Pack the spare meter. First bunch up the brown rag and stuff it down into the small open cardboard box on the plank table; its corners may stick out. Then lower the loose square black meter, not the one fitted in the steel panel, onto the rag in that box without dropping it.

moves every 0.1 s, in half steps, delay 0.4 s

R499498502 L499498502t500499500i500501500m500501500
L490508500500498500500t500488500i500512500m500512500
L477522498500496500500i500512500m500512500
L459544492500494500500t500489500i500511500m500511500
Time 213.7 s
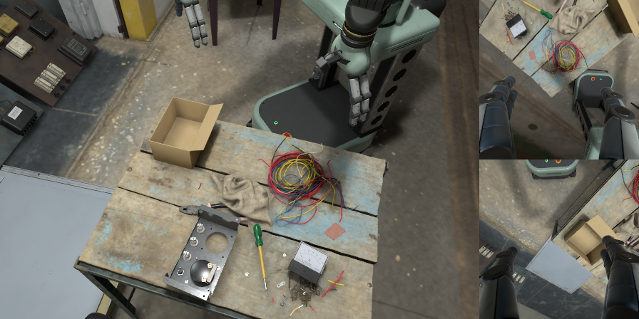C556 R468662475500600500548500412126t500425646i512574647m488574647e484608494 L556643393500600500452500588126t500575645i512426647m488426647e565592413

L442562487500492500500t500493499i500511499m500511499
L427578484500488500500t500494500i500510500m500510500
L416590483500486500500t500494500i500504500m500504500
L411596482500486500500t500494500i500504500m500504500
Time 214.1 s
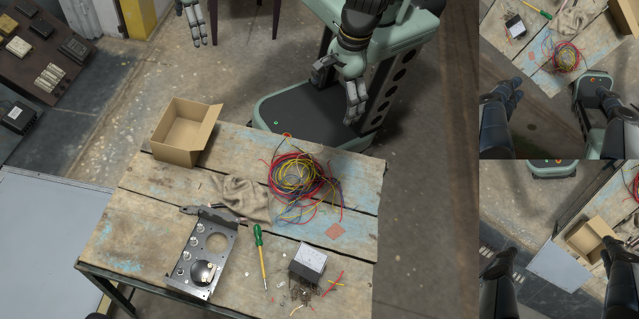C556 R468662476500600500548500412126t500425646i512574647m488574647e484608494 L554645392500600500451500587110t500564646i512437647m488437647e564593413

L409598482499486502500t500501500i500504500m500504500
L409598482499486502500t500491501i500513500m500513500
L410600483499486502500t500498500i500501500m500501500
L413602483499486502500t500490500i500506500m500506500
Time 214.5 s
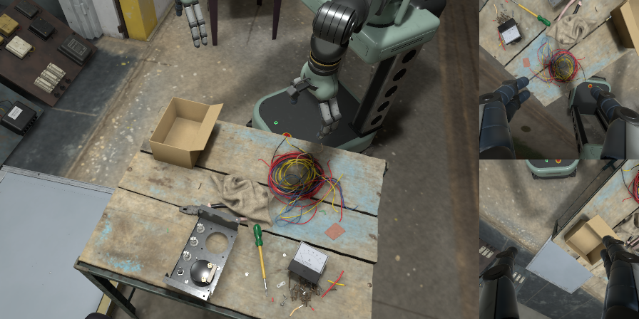C556 R468662476500600500548500412126t500425646i512574647m488574647e484608494 L541659389500600501445500584094t500557646i512446647m488446647e554604410

L417606484499486502500t500501499i500494500m500494500
L426610485499488502500
L435614487500490500500i500495500m500495500
L447612491500492500500
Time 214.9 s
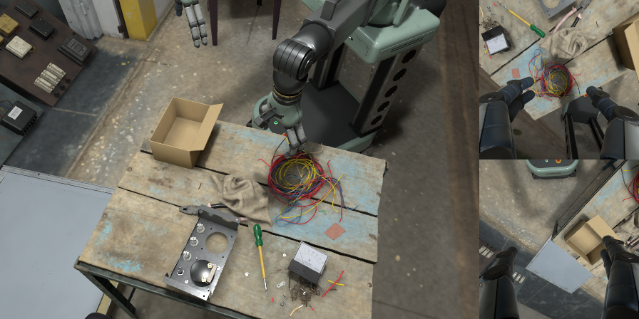C556 R468662476500600500548500412126t500425646i512574647m488574647e484608494 L526677386500600501438500579082t500552646i512453647m488453647e541618407

L463606493499494502500t500501500
L477590498
R502498501 L488572499499498502500
L494548501
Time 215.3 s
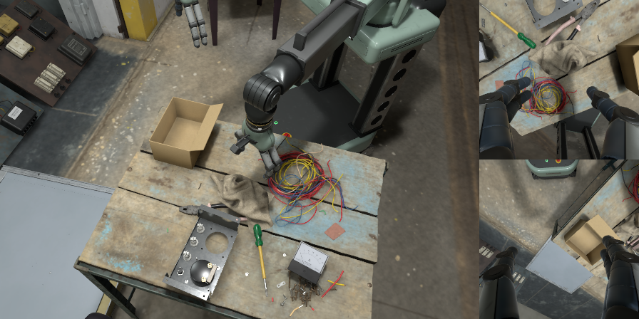C556 R468662476500600500548500412126t500425646i512574647m488574647e484608494 L513696383500600501433500574087t500552645i512449647m488449647e529634403

hold
hold
hold
hold
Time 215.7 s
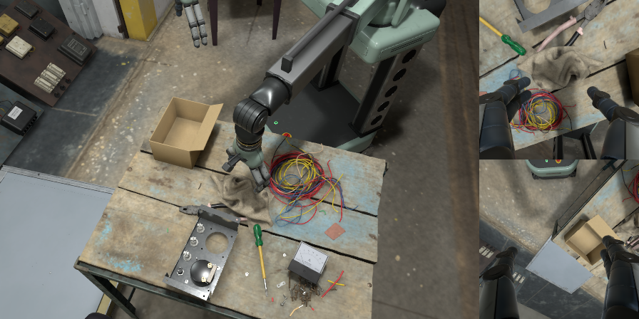C556 R468662475500600500548500412126t500425646i512574647m488574647e484608494 L509711383500600500431500573087t500553646i512448647m488448647e524649402

L500498500
hold
L500496500
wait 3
L499514502
L499534502
L499558502
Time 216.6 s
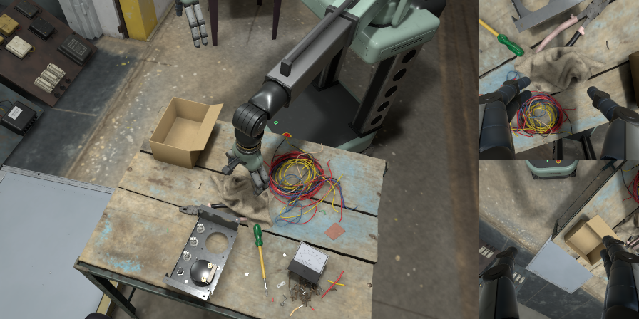C556 R468662475500600500548500412126t500425646i512574647m488574647e484608494 L509714382500600500431500572087t500553646i512448647m488448647e524651402

L500570500
L502576501
L502574501t500494500i500505500m500505500
L502562501
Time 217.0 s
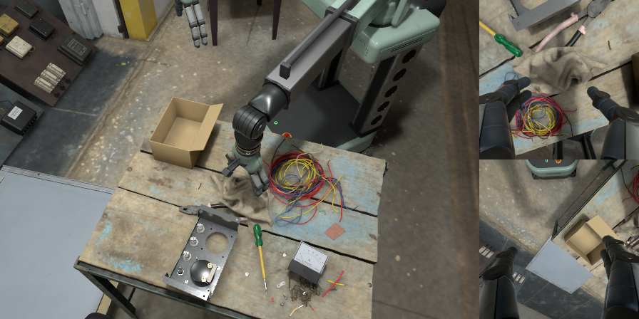C556 R468662475500600500548500412126t500425646i512574647m488574647e484608494 L509717383500600500431500573087t500553646i512448647m488448647e524653402

L500550500t500495500
L499530502i500505500m500505500
Li500505500m500505500
Lt500499500i500505500m500505500
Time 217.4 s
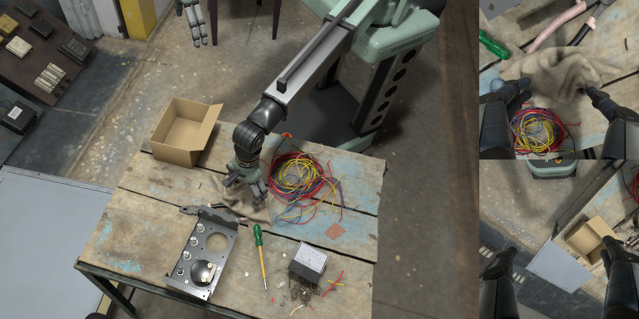C556 R468662475500600500548500412126t500425646i512574647m488574647e484608494 L509730382500600500431500573083t500551646i512450647m488450647e524664402

L502498501t500497500i500505500m500505500
Lt500496500i500505500m500505500
Li500505500m500505500
Lt500495500i500505500m500505500
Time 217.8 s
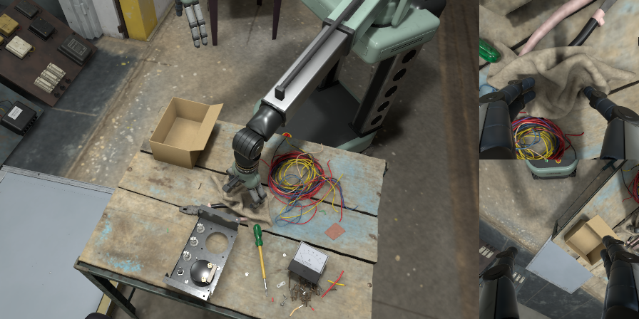C556 R468662475500600500548500412126t500425646i512574647m488574647e484608494 L509736382500600500431500572075t500548646i512456647m488456647e524670402

Lt500495500i500505500m500505500
Lt500495500i500505500m500505500
Lt500495500i500505500m500505500
Lt500495500i500505500m500505500
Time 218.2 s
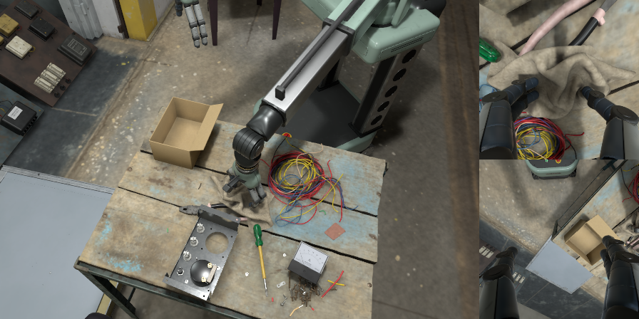C556 R468662475500600500548500412126t500425646i512574647m488574647e484608494 L509736382500600500431500573066t500544646i512461647m488461647e524670402

Lt500495500i500505500m500505500
Lt500495500i500505500m500505500
Lt500495500i500505500m500505500
Lt500495500i500506500m500506500
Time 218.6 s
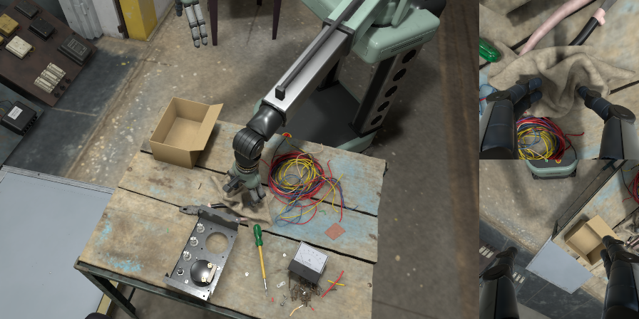C556 R468662475500600500548500412126t500425646i512574647m488574647e484608494 L509736382500600500431500573054t500538646i512467647m488466647e524670402

Lt500495500i500505500m500506500
Lt500495500i500505500m500506500
Lt500495500i500506500m500506500
Lt500495500i500506500m500506500
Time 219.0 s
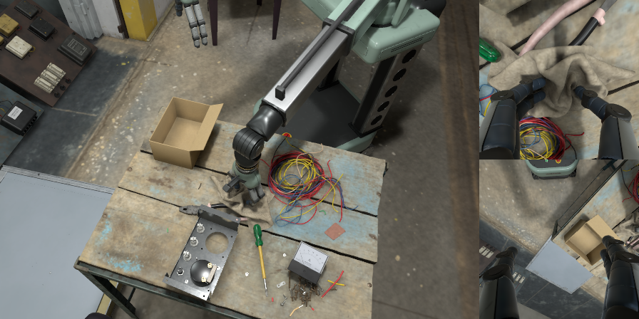C556 R468662475500600500548500412126t500425646i512574647m488574647e484608494 L509736382500600500431500573043t500532646i512472647m488472647e524670402

Lt500495500i500506500m500506500
Lt500495500i500506500m500506500
Lt500495500i500506500m500506500
Lt500495500i500506500m500506500
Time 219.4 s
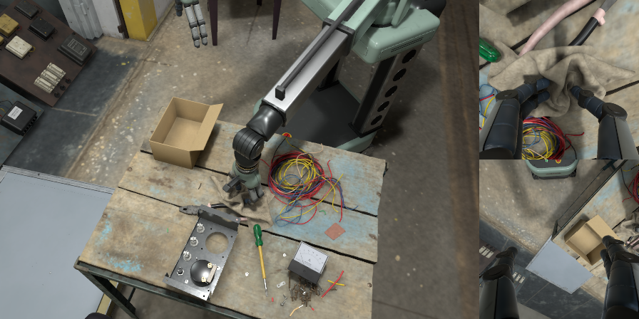C556 R468662475500600500548500412126t500425646i512574647m488574647e484608494 L509736382500600500431500573031t500527646i512478647m488479647e524670402

Lt500495500i500506500m500506500
Lt500495500i500506500m500506500
Lt500495500i500506500m500506500
Lt500495500i500506500m500506500
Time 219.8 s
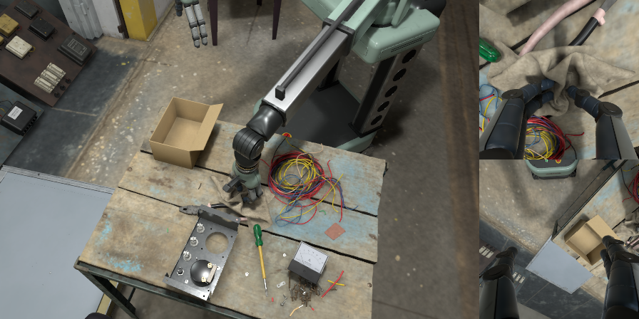C556 R468662475500600500548500412126t500425646i512574647m488574647e484608494 L509736382500600500431500572018t500521646i512485647m488486647e524670402

Lt500495500i500506500m500506500
Lt500494499i500507499m500506499
Lt500494500i500507499m500506499
Lt500494500
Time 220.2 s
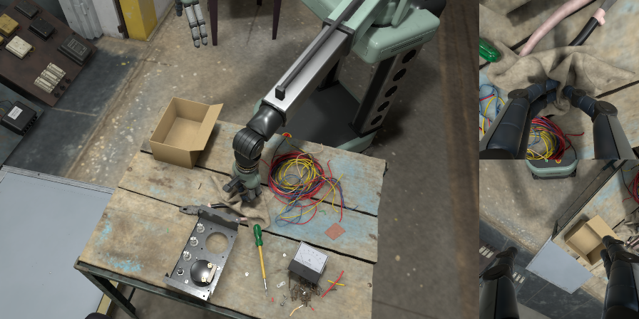C556 R468662475500600500548500412126t500425646i512574647m488574647e484608494 L509736382500600500431500573006t500515646i512491647m488492647e524670402

Lt500493497i500507497m500507497
Lt500481491i500516492m500516492
L499486502t500472484i500524487m500524487
L499466502t500470482i500525486m500525486
L499438502
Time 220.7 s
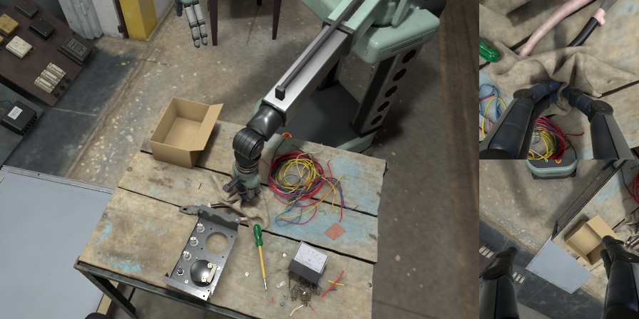C556 R468662475500600500548500412126t500425646i512574647m488574647e484608494 L509736382500600500431500573000t500512647i512495648m488495648e524670402

L500412500
L499392502
L496376505498502499500t500471483
L492368511500506500500
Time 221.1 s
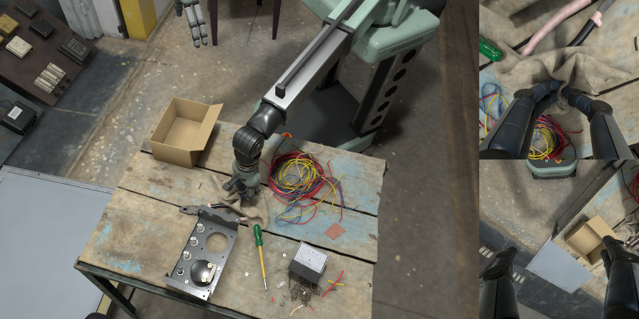C556 R468662475500600500548500412126t500425646i512574647m488574647e484608494 L509733383500600500431500572000t500511646i512496648m488497648e524668402

L487364515500508500500
L481368519499512502500
L479372522499512502500
L478386523499514502500
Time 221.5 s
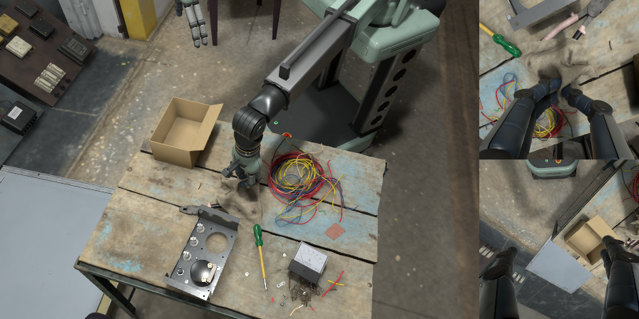C556 R468662475500600500548500412126t500425646i512574647m488574647e484608494 L508714383500600500432500573000t500511646i512496648m488497648e524654402

L479402522499512502500
L484430515500510500500
L491460508
L498484503500502500500
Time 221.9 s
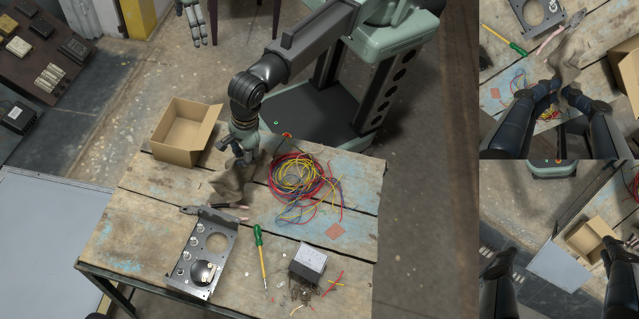C556 R468662475500600500548500412126t500425646i512574647m488574647e484608494 L505692386499600499437500577000t500511646i512496648m488497648e522635405

hold
hold
hold
hold
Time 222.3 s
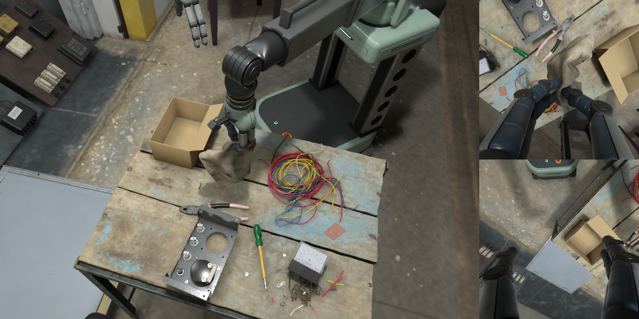C556 R468662475500600500548500412126t500425646i512574647m488574647e484608494 L503681388499600499441500581000t500511646i512496648m488497648e520624408

hold
hold
hold
hold
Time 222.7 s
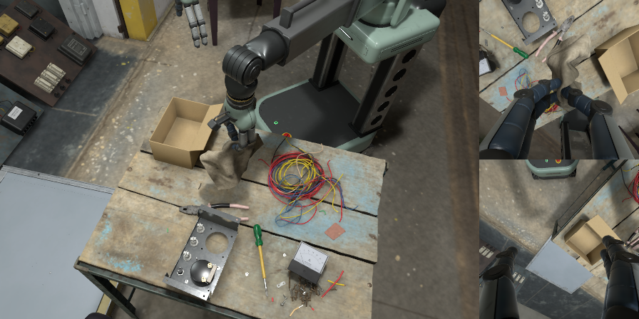C556 R468662475500600500548500412126t500425646i512574647m488574647e484608494 L503681388498600499441500581000t500511646i512496648m488497648e520623408

hold
hold
hold
hold
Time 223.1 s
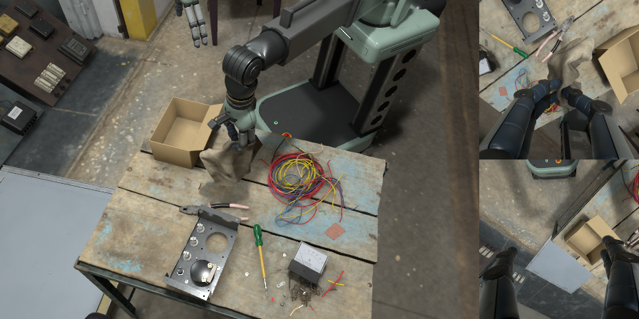C556 R468662475500600500548500412126t500425646i512574647m488574647e484608494 L503681388498600499441500581000t500511646i512496648m488497648e520623408

hold
hold
hold
hold
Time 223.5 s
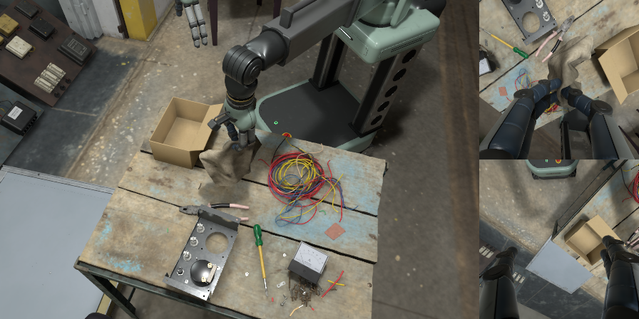C556 R468662475500600500548500412126t500425646i512574647m488574647e484608494 L503681388498600499441500581000t500511646i512496648m488497648e520623408

hold
hold
hold
hold
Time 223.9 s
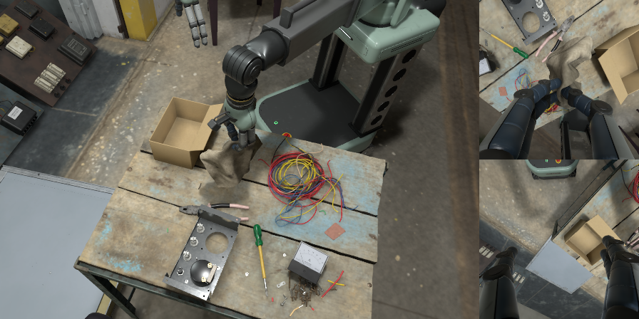C556 R468662475500600500548500412126t500425646i512574647m488574647e484608494 L503681388498600499441500581000t500511646i512496648m488497648e520623408

hold
hold
hold
hold
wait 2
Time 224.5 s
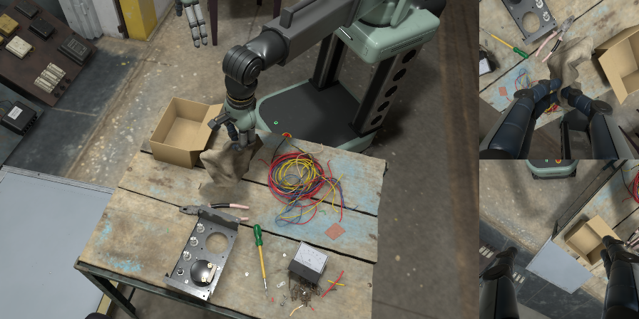C556 R468662475500600500548500412126t500425646i512574647m488574647e484608494 L503681388498600499441500581000t500511646i512496648m488497648e520623408

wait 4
L489490514499508502500
L478482526499516502500
L463474543498526503500
L455468551499532504500
L449466559498538506500
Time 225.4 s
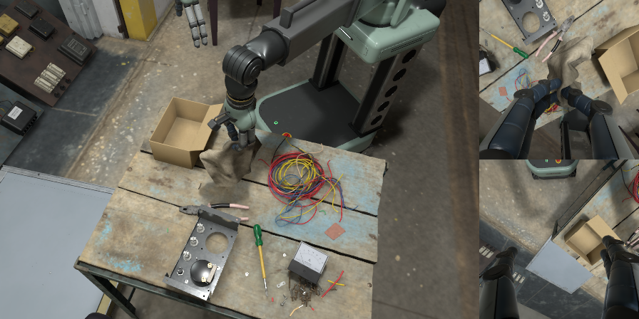C556 R468662475500600500548500412126t500425646i512574647m488574647e484608494 L503681388498600499441500581000t500511646i512496648m488497648e520623408

L444466563498540506500
L442470564497542508500
L441474566498542509500
L441480566500544507500
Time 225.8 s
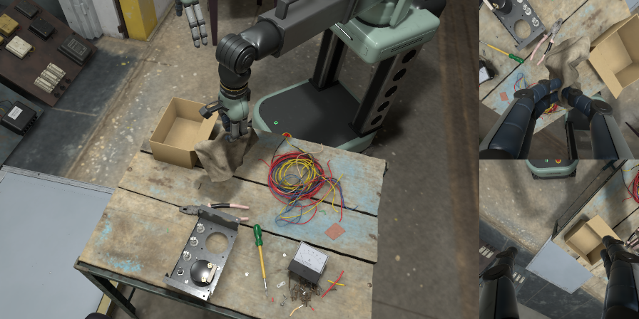C556 R468662475500600500548500412126t500425646i512574647m488574647e484608494 L498678394496600498451500587000t500511646i512496648m488497648e517621413

L440484568500544507500
L440488568500544507500
L441494566500542507500
L441504566501542508500
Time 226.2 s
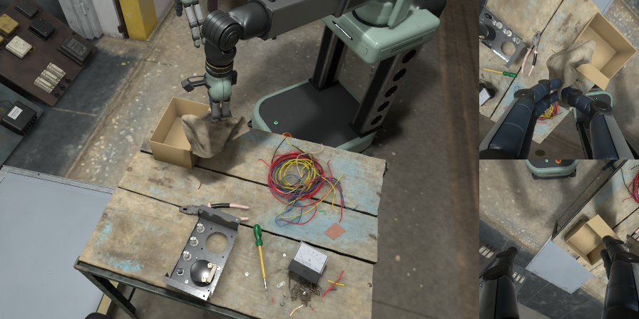C556 R468662475500600500548500412126t500425646i512574647m488574647e484608494 L488673405492600498474500597000t500511646i512496648m488497647e511617423

L442518564501542508500
L447538558500538507500
L453558550501532506500
L467578535500522503500
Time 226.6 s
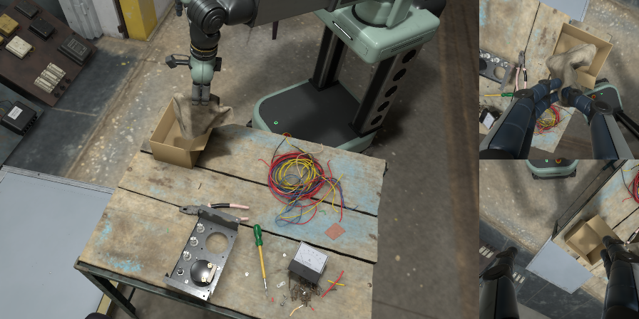C556 R468662476500600500548500412126t500425646i512574647m488574647e484608494 L477671416488599500500500600000t500511646i512496648m488497647e504615431

L476588522500512503500
L487592510
L494590505
L495580504
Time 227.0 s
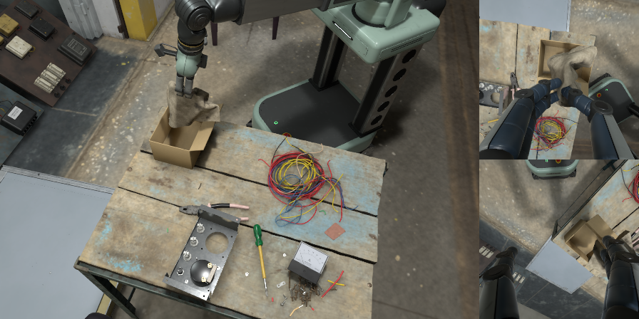C556 R468662476500600500548500412126t500425646i512574647m488574647e484608494 L468677426484599504523500597000t500511646i512496648m488497647e498620438

L496566502
L496540502
L499518502
hold
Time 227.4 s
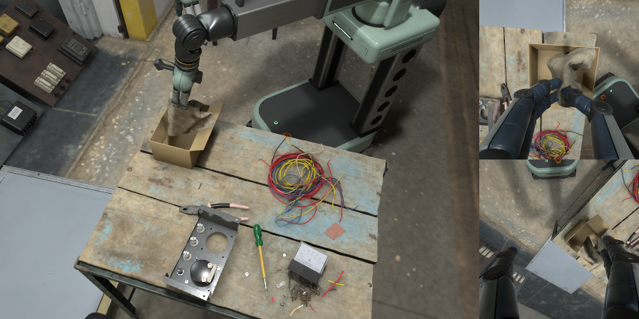C556 R468662476500600500548500412126t500425646i512574647m488574647e484608494 L465692429484599505528500596000t500511646i512496648m488497647e496634440

hold
hold
hold
hold
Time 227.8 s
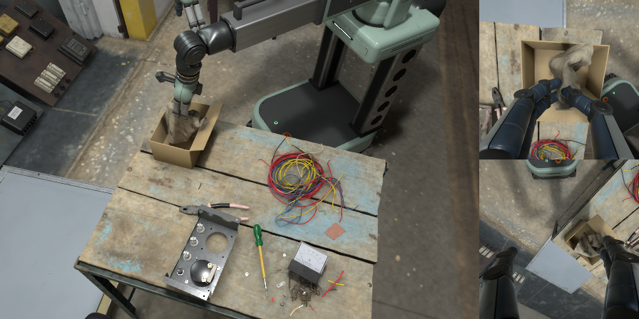C556 R468662476500600500548500412126t500425646i512574647m488574647e484608494 L464701429483598505528500596000t500511646i512496648m488497647e495641440

L496518502
L488542503
L480572507
L476588509
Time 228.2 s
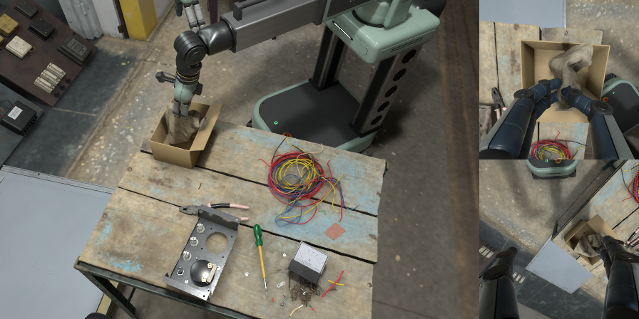C556 R468662476500600500548500412126t500425646i512574647m488574647e484608494 L464701429483598505528500596000t500511646i512496648m488497647e495641440

L477596508
L484596505
L490592503
L496584502m500523487
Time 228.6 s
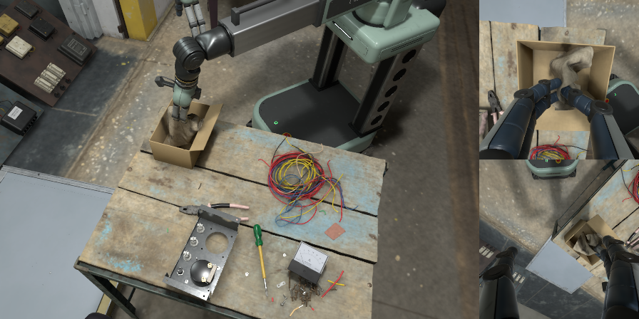C556 R468662476500600500548500412126t500425646i512574647m488574647e484608494 L462707430483598505528500596000t500511646i512496648m488497647e494647440

L499568502t500483490i500512492m500511493
L502552501t500507498i500487499m500486499
L502530501t500524499i500471499m500470499
Lt500528501i500470500m500471500
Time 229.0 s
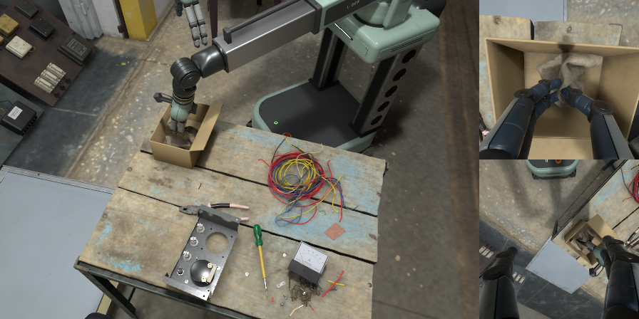C556 R468662476500600500548500412126t500425646i512574647m488574647e484608494 L459722431484599505528500596000t500511646i512496648m488497647e490661441

L500502500t500522501i500476500m500475500
Lt500509500m500488500
Li500496500m500495500
Li500499500
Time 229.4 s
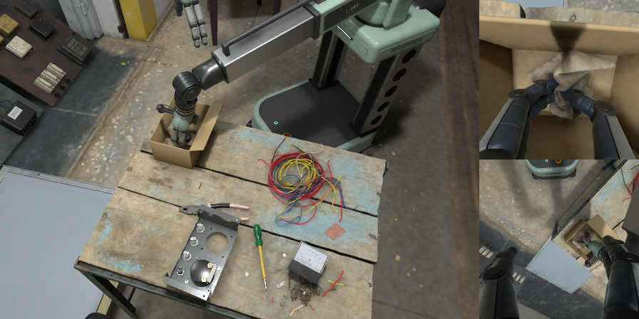C556 R468662476500600500548500412126t500425646i512574647m488574647e484608494 L459734431483598505528500596012t500517644i512487647m488487646e490670441

hold
hold
hold
hold
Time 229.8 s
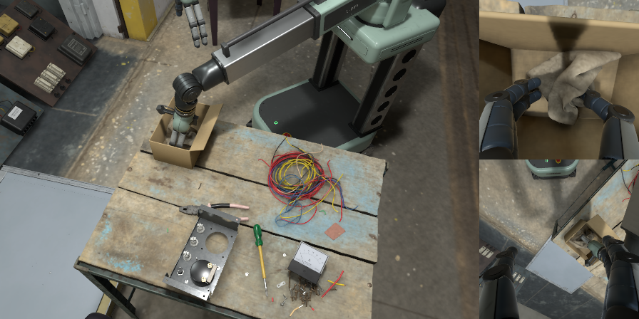C556 R468662476500600500548500412126t500425646i512574647m488574647e484608494 L459735431483598505528500596056t500537645i512464647m488464647e490670441

hold
L500476500
L500452500t500506500i500494500m500494500
L500422500t500518500i500482500m500482500
L500400500t500524500i500476500m500476500
L502382501
L504372498i500489499
L517374483499494502500
L536386465500486503500
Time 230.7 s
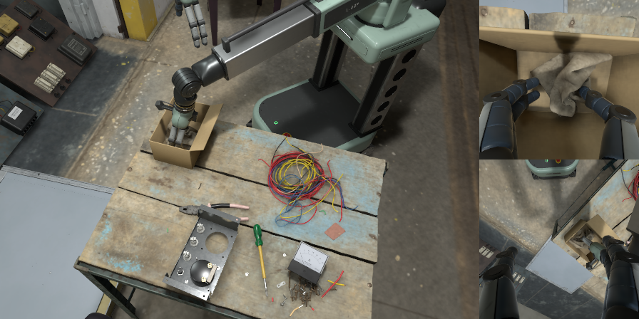C556 R468662476500600500548500412126t500425646i512574647m488574647e484608494 L459729431483598505528500596067t500543646i512459647m488459647e490665441

L562418439501476506500
L581448421501468508500
L592470409501462508500
L596480404501460508500
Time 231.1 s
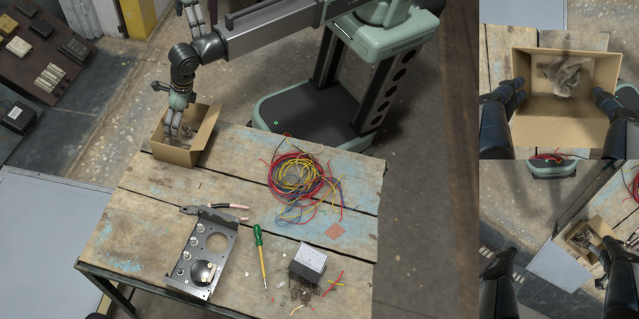C556 R468662476500600500548500412126t500425646i512574647m488574647e484608494 L459708430483598504527500596104t500562646i512440647m488440647e491647441

L595484401500460507500
L597486403498460509500
L596490404498460509500
L596492404498460509500
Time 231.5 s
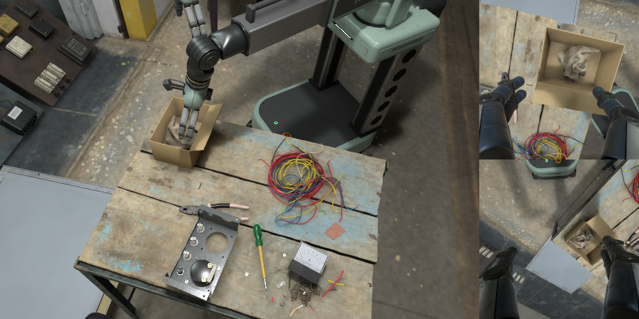C556 R468662476500600500548500412126t500425646i512574647m488574647e484608494 L472697418478598502510500599105t500562645i512439646m488440647e505638432

L596496404498462509500
L597498403498462509500
L597502403497460508500
L596504404497460508500
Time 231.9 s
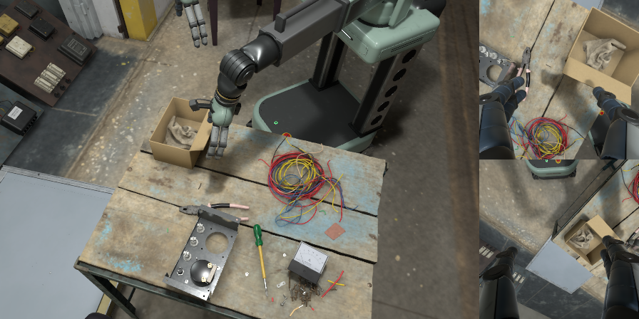C556 R468662476500600500548500412126t500425646i512574647m488574647e484608494 L488695401473596496486500599105t500562645i512439646m488440647e521637421

L596508404494460508500
L596512404494460508500
L596514404494460508500
L595516406495460506500
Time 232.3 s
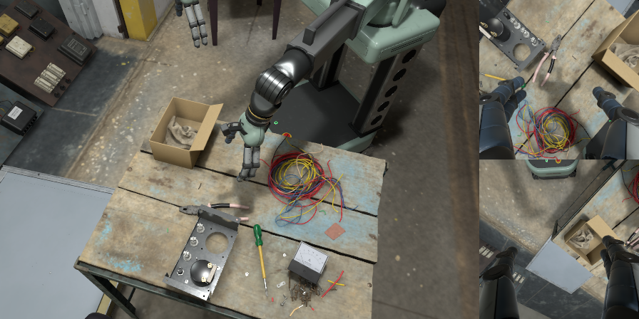C556 R468662475500600500548500412126t500425646i512574647m488574647e484608494 L504695383470595489464499593105t500562645i512439646m488440647e537638411

L595516406495460506500
L595518406495460506500
L593522407492462507500
L591530411492462507500
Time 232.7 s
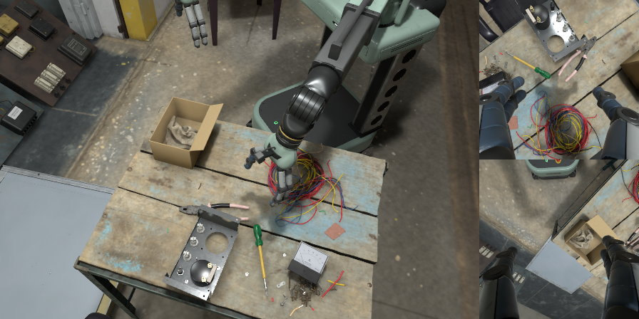C556 R468662475500600500548500412126t500425646i512574647m488574647e484608494 L521697366469593479443499582105t500562645i512439646m488440647e551640401

L581538421494466505500
L568542431495470504500
L551542448496478502500
L537536463496484502500
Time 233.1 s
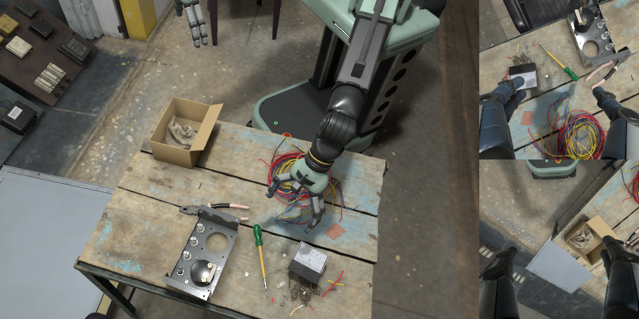C556 R468662475500600500548500412126t500425646i512574647m488574647e484608494 L537700350471591470425498566105t500562645i512439646m488440647e564644391

L523520479
hold
hold
L499498502
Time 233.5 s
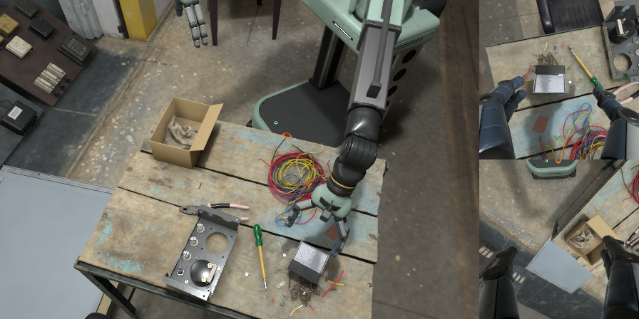C556 R468662475500600500548500412126t500425646i512574647m488574647e484608494 L548706338474589463415498553105t500562645i512439646m488440647e572651384

hold
hold
hold
hold
L499496502
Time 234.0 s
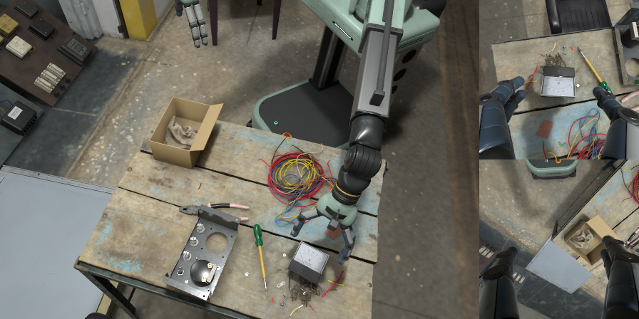C556 R468662475500600500548500412126t500425646i512574647m488574647e484608494 L552710334476589460413498548105t500562645i512439646m488440647e574654382

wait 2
L497514498
L496532495t500497500i500501500
L492556491t500493501i500504501m500502501
L491568488t500498500i500503500m500502500
L491572488t500496500
L494566491t500492501i500506501m500506501
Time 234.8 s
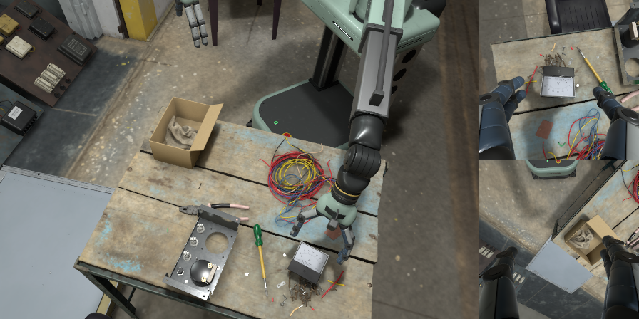C556 R468662475500600500548500412126t500425646i512574647m488574647e484608494 L552711334476588460413498549105t500562645i512439646m488440647e574654382

L495554494t500485500i500510501m500510501
L496542495t500504500i500499500m500500499
L497524498
Lt500511499m500494499
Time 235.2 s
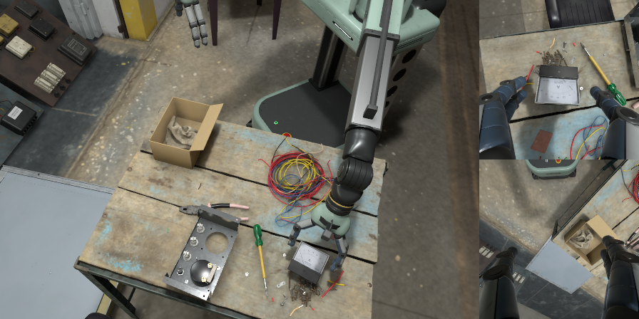C556 R468662475500600500548500412126t500425646i512574647m488574647e484608494 L551722332476589461413498549099t500558646i512442647m488442647e573664380

hold
Lt500494500i500505500m500506500
Lt500484500i500511500m500512500
Lt500486500i500511500
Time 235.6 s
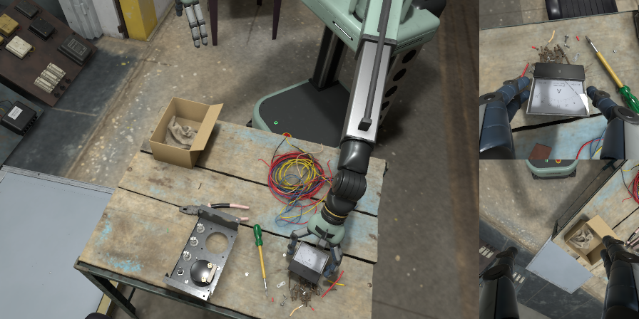C556 R468662475500600500548500412126t500425646i512574647m488574647e484608494 L550730331476589460413498549093t500555646i512445647m488445647e572671378

Lt500492500i500511500m500512500
Lt500506500i500511500m500511500
Lt500499500i500507500m500506500
Lt500485499i500513499m500511499
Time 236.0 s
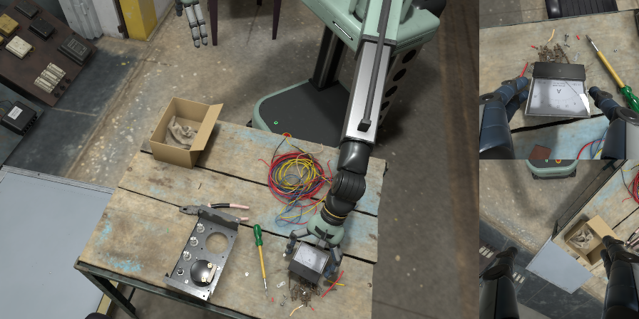C556 R468662475500600500548500412126t500425646i512574647m488574647e484608494 L550730331476589460413498549088t500553646i512447647m488448647e572671379

Lt500470496i500516498m500516497
Lt500473497i500517498m500515498
Lt500469494i500527496m500520497
Li500529495m500520496
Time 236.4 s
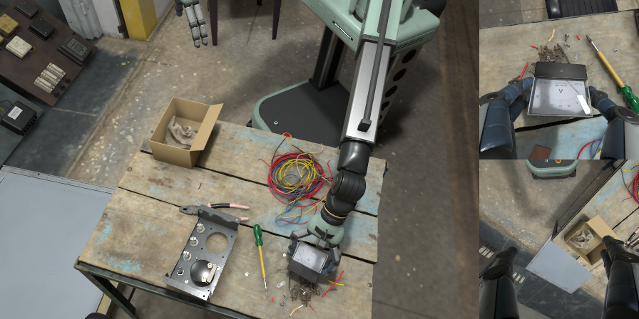C556 R468662475500600500548500412126t500425646i512574647m488574647e484608494 L550730331476589460413498549075t500551646i512456647m488460647e572671378

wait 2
L500482500
L500466500
L500442500
L500428503
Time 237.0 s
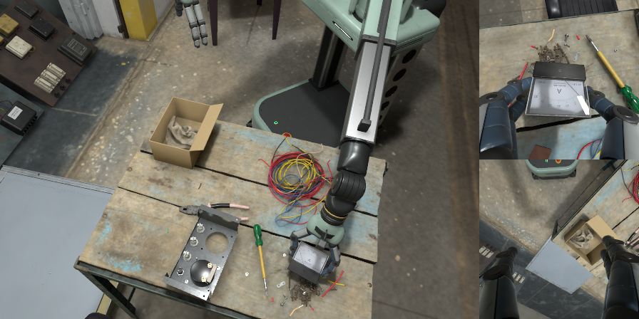C556 R468662475500600500548500412126t500425646i512574647m488574647e484608494 L550730331476588460413498549069t500545646i512455646m488464646e572671379

L500414503
L500410503
L499416502
L499428502
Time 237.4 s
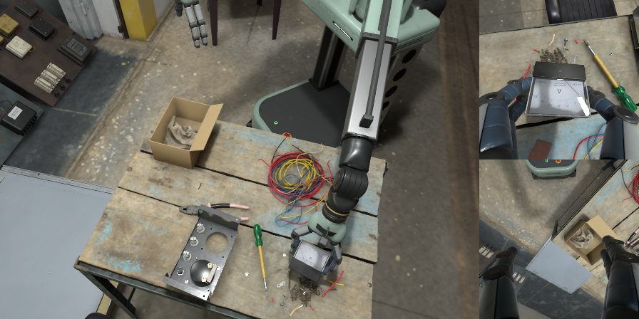C556 R468662475500600500548500412126t500425646i512574647m488574647e484608494 L550725330476589460413498549069t500545646i512455646m488464646e572668378

L499454502
hold
hold
hold
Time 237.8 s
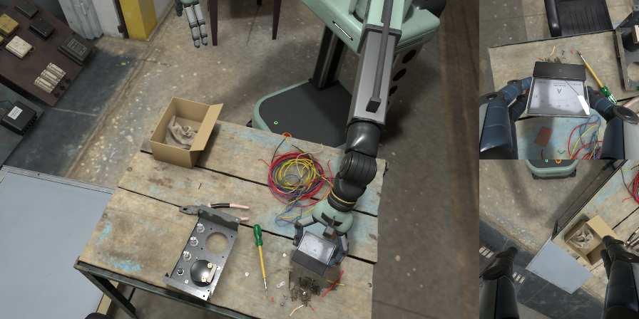C556 R468662475500600500548500412126t500425646i512574647m488574647e484608494 L550711331476589460413498549069t500545646i512455646m488464646e572656379

hold
L486488519500506500500
L470478537500512500500
L450466558500520500500
L438460571500526500500
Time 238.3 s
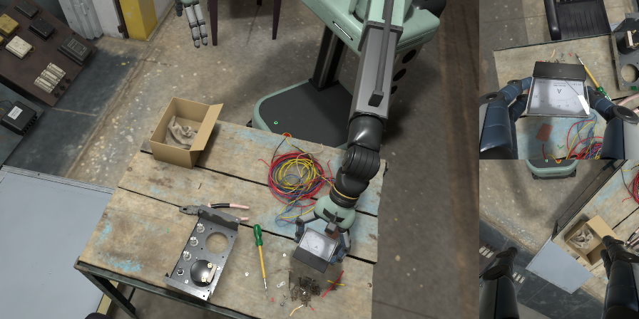C556 R468662475500600500548500412126t500425646i512574647m488574647e484608494 L550707331476589460413498549069t500545646i512455646m488464646e572651379

L425458584500532500500
L421458591501534498500
L415458594500536497500
L415460594501536498500
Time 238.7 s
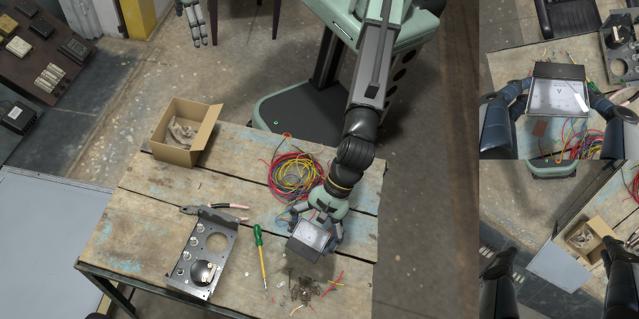C556 R468662475500600500548500412126t500425646i512574647m488574647e484608494 L544703337473589462417498555069t500545646i512455646m488464646e570649383

L416464597500536500500
L416468597500536500500
L415472599500538500500
L413476597500538500500
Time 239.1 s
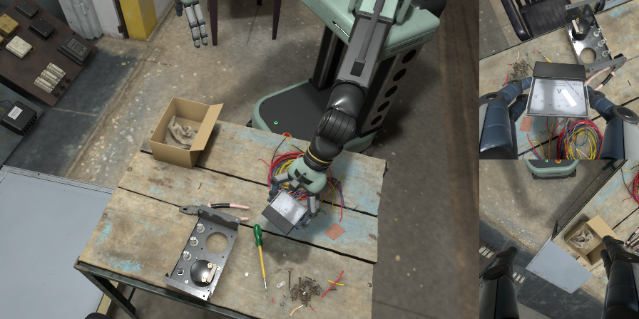C556 R468662475500600500548500412126t500425646i512574647m488574647e484608494 L531697352467589468429499571069t500545646i512455646m488464646e562643393

L413480597500538500500
L412484599500536500500
L412488599501536498500
L412490599501538498500
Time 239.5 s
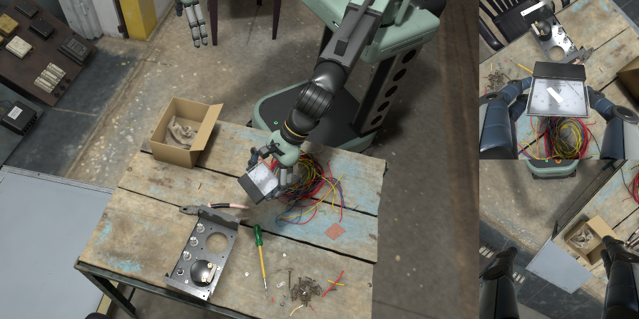C556 R468662475500600500548500412126t500425646i512574647m488574647e484608494 L516692369461589476446499584069t500545646i512455646m488464646e553639404

L412494599501538498500
L412496599500538500500
L412500599500538500500
L412500599500538500500
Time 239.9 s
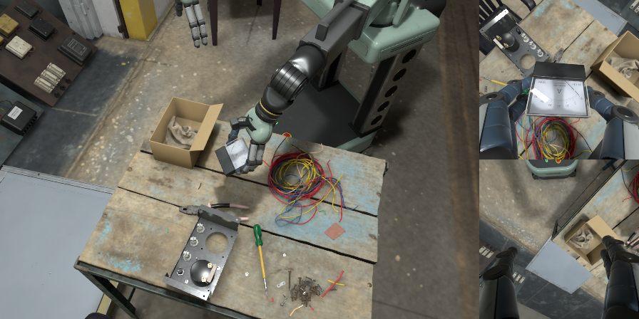C556 R468662475500600500548500412126t500425646i512574647m488574647e484608494 L501690386457589485466499594069t500545646i512455646m488464646e543637414

L413500597500536500500
L412500599500536500500
L412502599500536500500
L414506596500536500500
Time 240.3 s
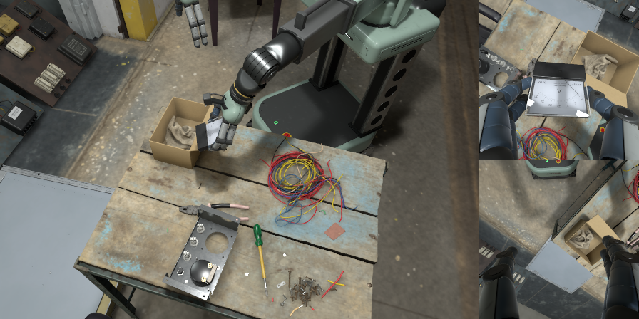C556 R468662475500600500548500412126t500425646i512574647m488574647e484608494 L485690403456590495488500599069t500545646i512455646m488464646e531636424

L423518587500534500500
L435530574500528500500
L451538556500522500500
L466538539500514500500
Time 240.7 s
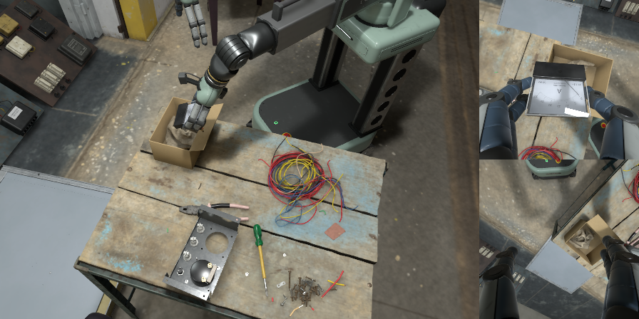C556 R468662475500600500548500412126t500425646i512574647m488574647e484608494 L470690420456590504510500600069t500545646i512455646m488464646e518637433

L481526523500508500500
hold
hold
hold
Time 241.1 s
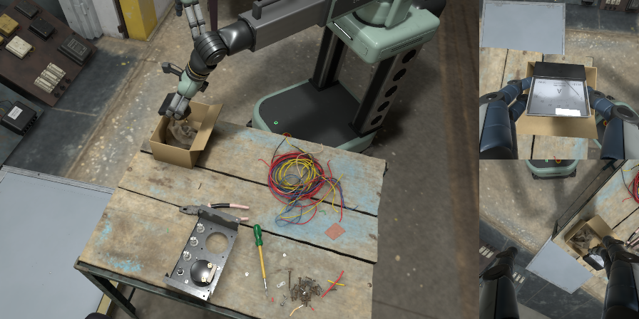C556 R468662476500600500548500412126t500425646i512574647m488574647e484608494 L460695432457590511524500597069t500545646i512455646m488464646e507640440

hold
hold
L503498500
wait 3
L500518500
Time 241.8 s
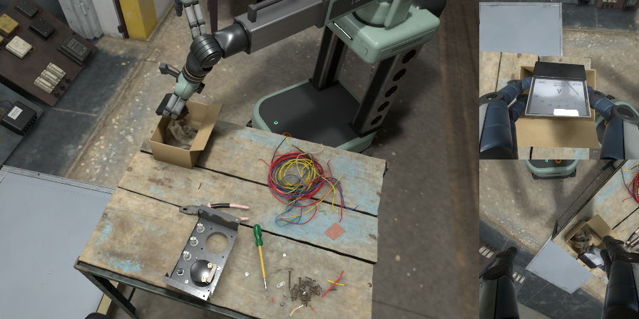C556 R468662476500600500548500412126t500425646i512574647m488574647e484608494 L458699434458590512528500596069t500545646i512455646m488464646e504644441

L500540500
L500564500
L502576501
L502582501
L502580501
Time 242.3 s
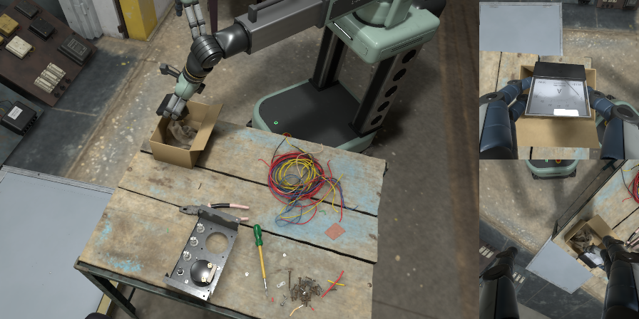C556 R468662476500600500548500412126t500425646i512574647m488574647e484608494 L458699434458590512528500596069t500545646i512455646m488464646e504644441

L500566500
L502552501
L502530501
hold
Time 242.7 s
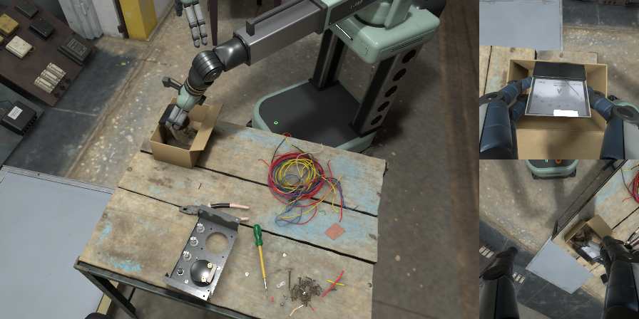C556 R468662476500600500548500412126t500425646i512574647m488574647e484608494 L458712434458590512528500596069t500545646i512455646m488464646e504655441

hold
hold
hold
hold
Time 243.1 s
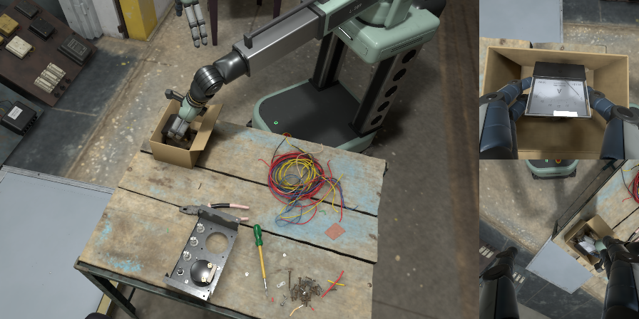C556 R468662475500600500548500412126t500425646i512574647m488574647e484608494 L458722434458590512528500596069t500545646i512455646m488464646e504664441

L500502500
L500506500
L500510500
L500512503
L500512503
L500512503
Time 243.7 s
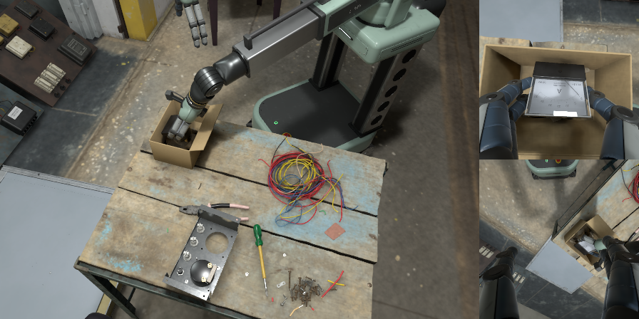C556 R468662476500600500548500412126t500425646i512574647m488574647e484608494 L458723434458590512528500596069t500545646i512455646m488464646e504664441

L500510500
L500512500
L500512500
L500512500
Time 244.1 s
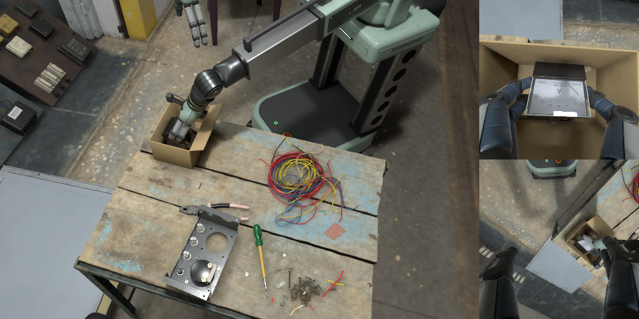C556 R468662476500600500548500412126t500425646i512574647m488574647e484608494 L458726434458590512528500596069t500545646i512455646m488464646e504666441

L502512501
L502514501
L500496500
hold
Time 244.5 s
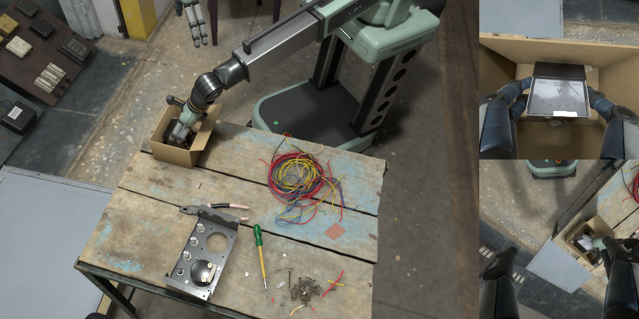C556 R468662476500600500548500412126t500425646i512574647m488574647e484608494 L458728434458590512528500596069t500545646i512455646m488464646e504668441

L499496502
hold
hold
hold
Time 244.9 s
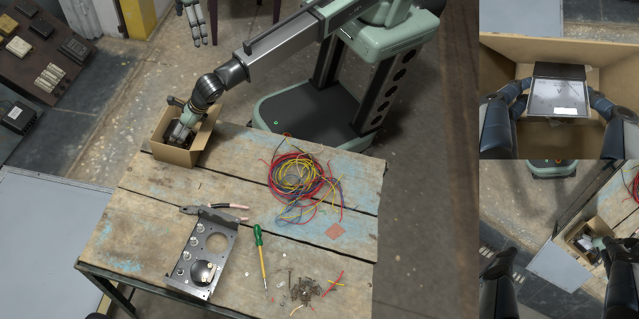C556 R468662476500600500548500412126t500425646i512574647m488574647e484608494 L458728434458590512528500596068t500545646i512455646m488464646e504669441

Lt500483498i500516499m500510499
Lt500498500i500502500m500501500
Lt500502500i500498500m500498500
Lt500504500i500496500m500496500
Lt500508500i500491500m500486500
Lt500514500i500487500m500478500
Lt500508500i500492500m500484500
Lt500503500i500498500m500492500
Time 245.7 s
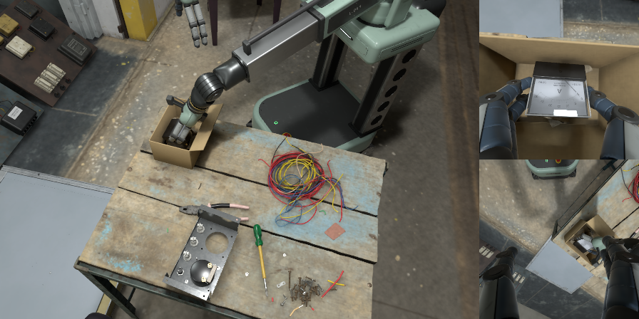C556 R468662476500600500548500412126t500425646i512574647m488574647e484608494 L458728434458590512528500596072t500547645i512453646m488463646e504668441

hold
hold
hold
hold
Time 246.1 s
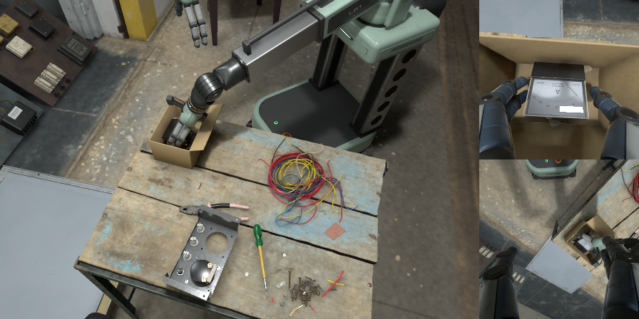C556 R468662476500600500548500412126t500425646i512574647m488574647e484608494 L458728434458590512528500596094t500557646i512444647m488448647e504668441

L502490501
L502474501
L503450500
L503426500
L506404499
L510388503
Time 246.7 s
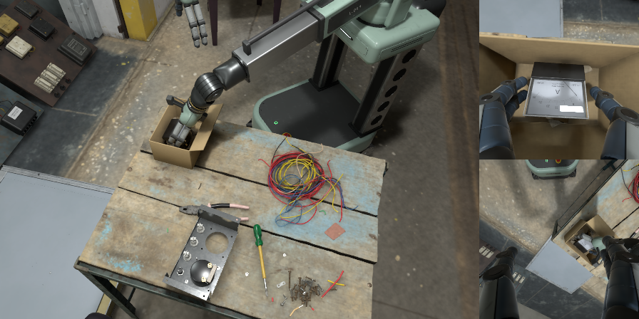C556 R468662476500600500548500412126t500425646i512574647m488574647e484608494 L458728434458590512528500596096t500557646i512444647m488444647e504668441

L522382511
L539384521
L553396529
L559412534
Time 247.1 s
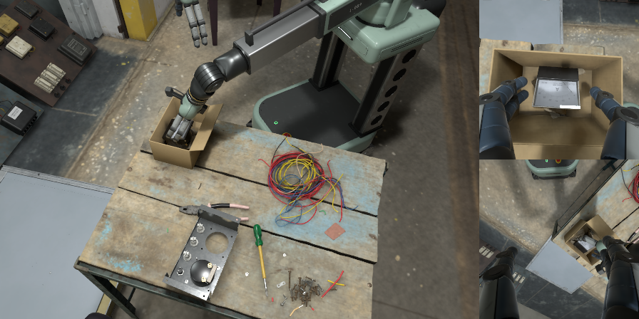C556 R468662476500600500548500412126t500425646i512574647m488574647e484608494 L458717434458590512528500596096t500557646i512444647m488444647e505659441

L556432532
L547448527
L535464521
hold
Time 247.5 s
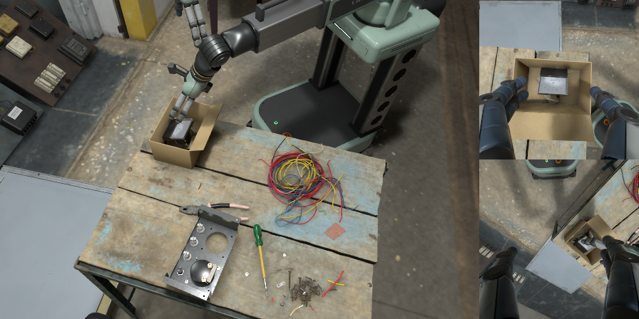C556 R468662476500600500548500412126t500425646i512574647m488574647e484608494 L464698437458590512528500596096t500557646i512444647m488444647e510643444

hold
hold
hold
hold
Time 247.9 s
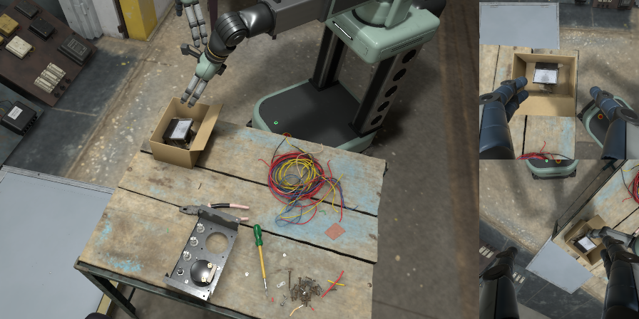C556 R468662476500600500548500412126t500425646i512574647m488574647e484608494 L472688442458590512528500596096t500557646i512444647m488444647e519635449

hold
hold
hold
hold
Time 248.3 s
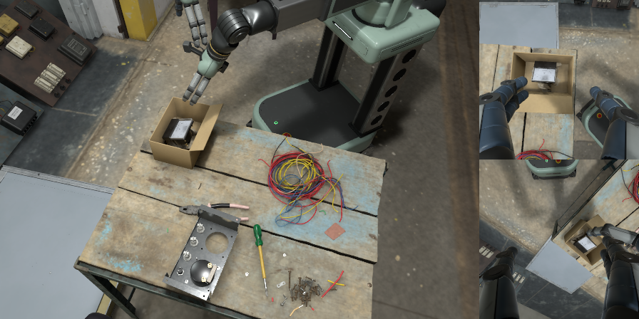C556 R468662476500600500548500412126t500425646i512574647m488574647e484608494 L473687442458590512528500596096t500557646i512444647m488444647e519634449

hold
hold
hold
hold
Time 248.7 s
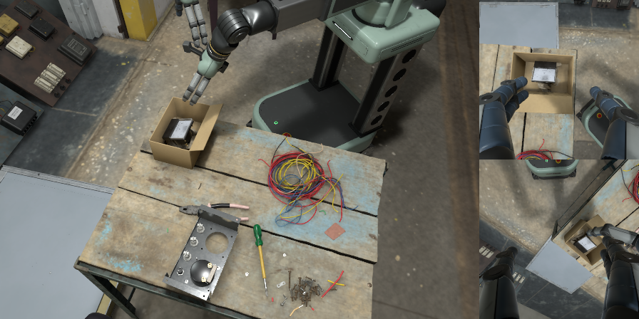C556 R468662476500600500548500412126t500425646i512574647m488574647e484608494 L473687442458590512528500596096t500557646i512444647m488444647e519634449

done
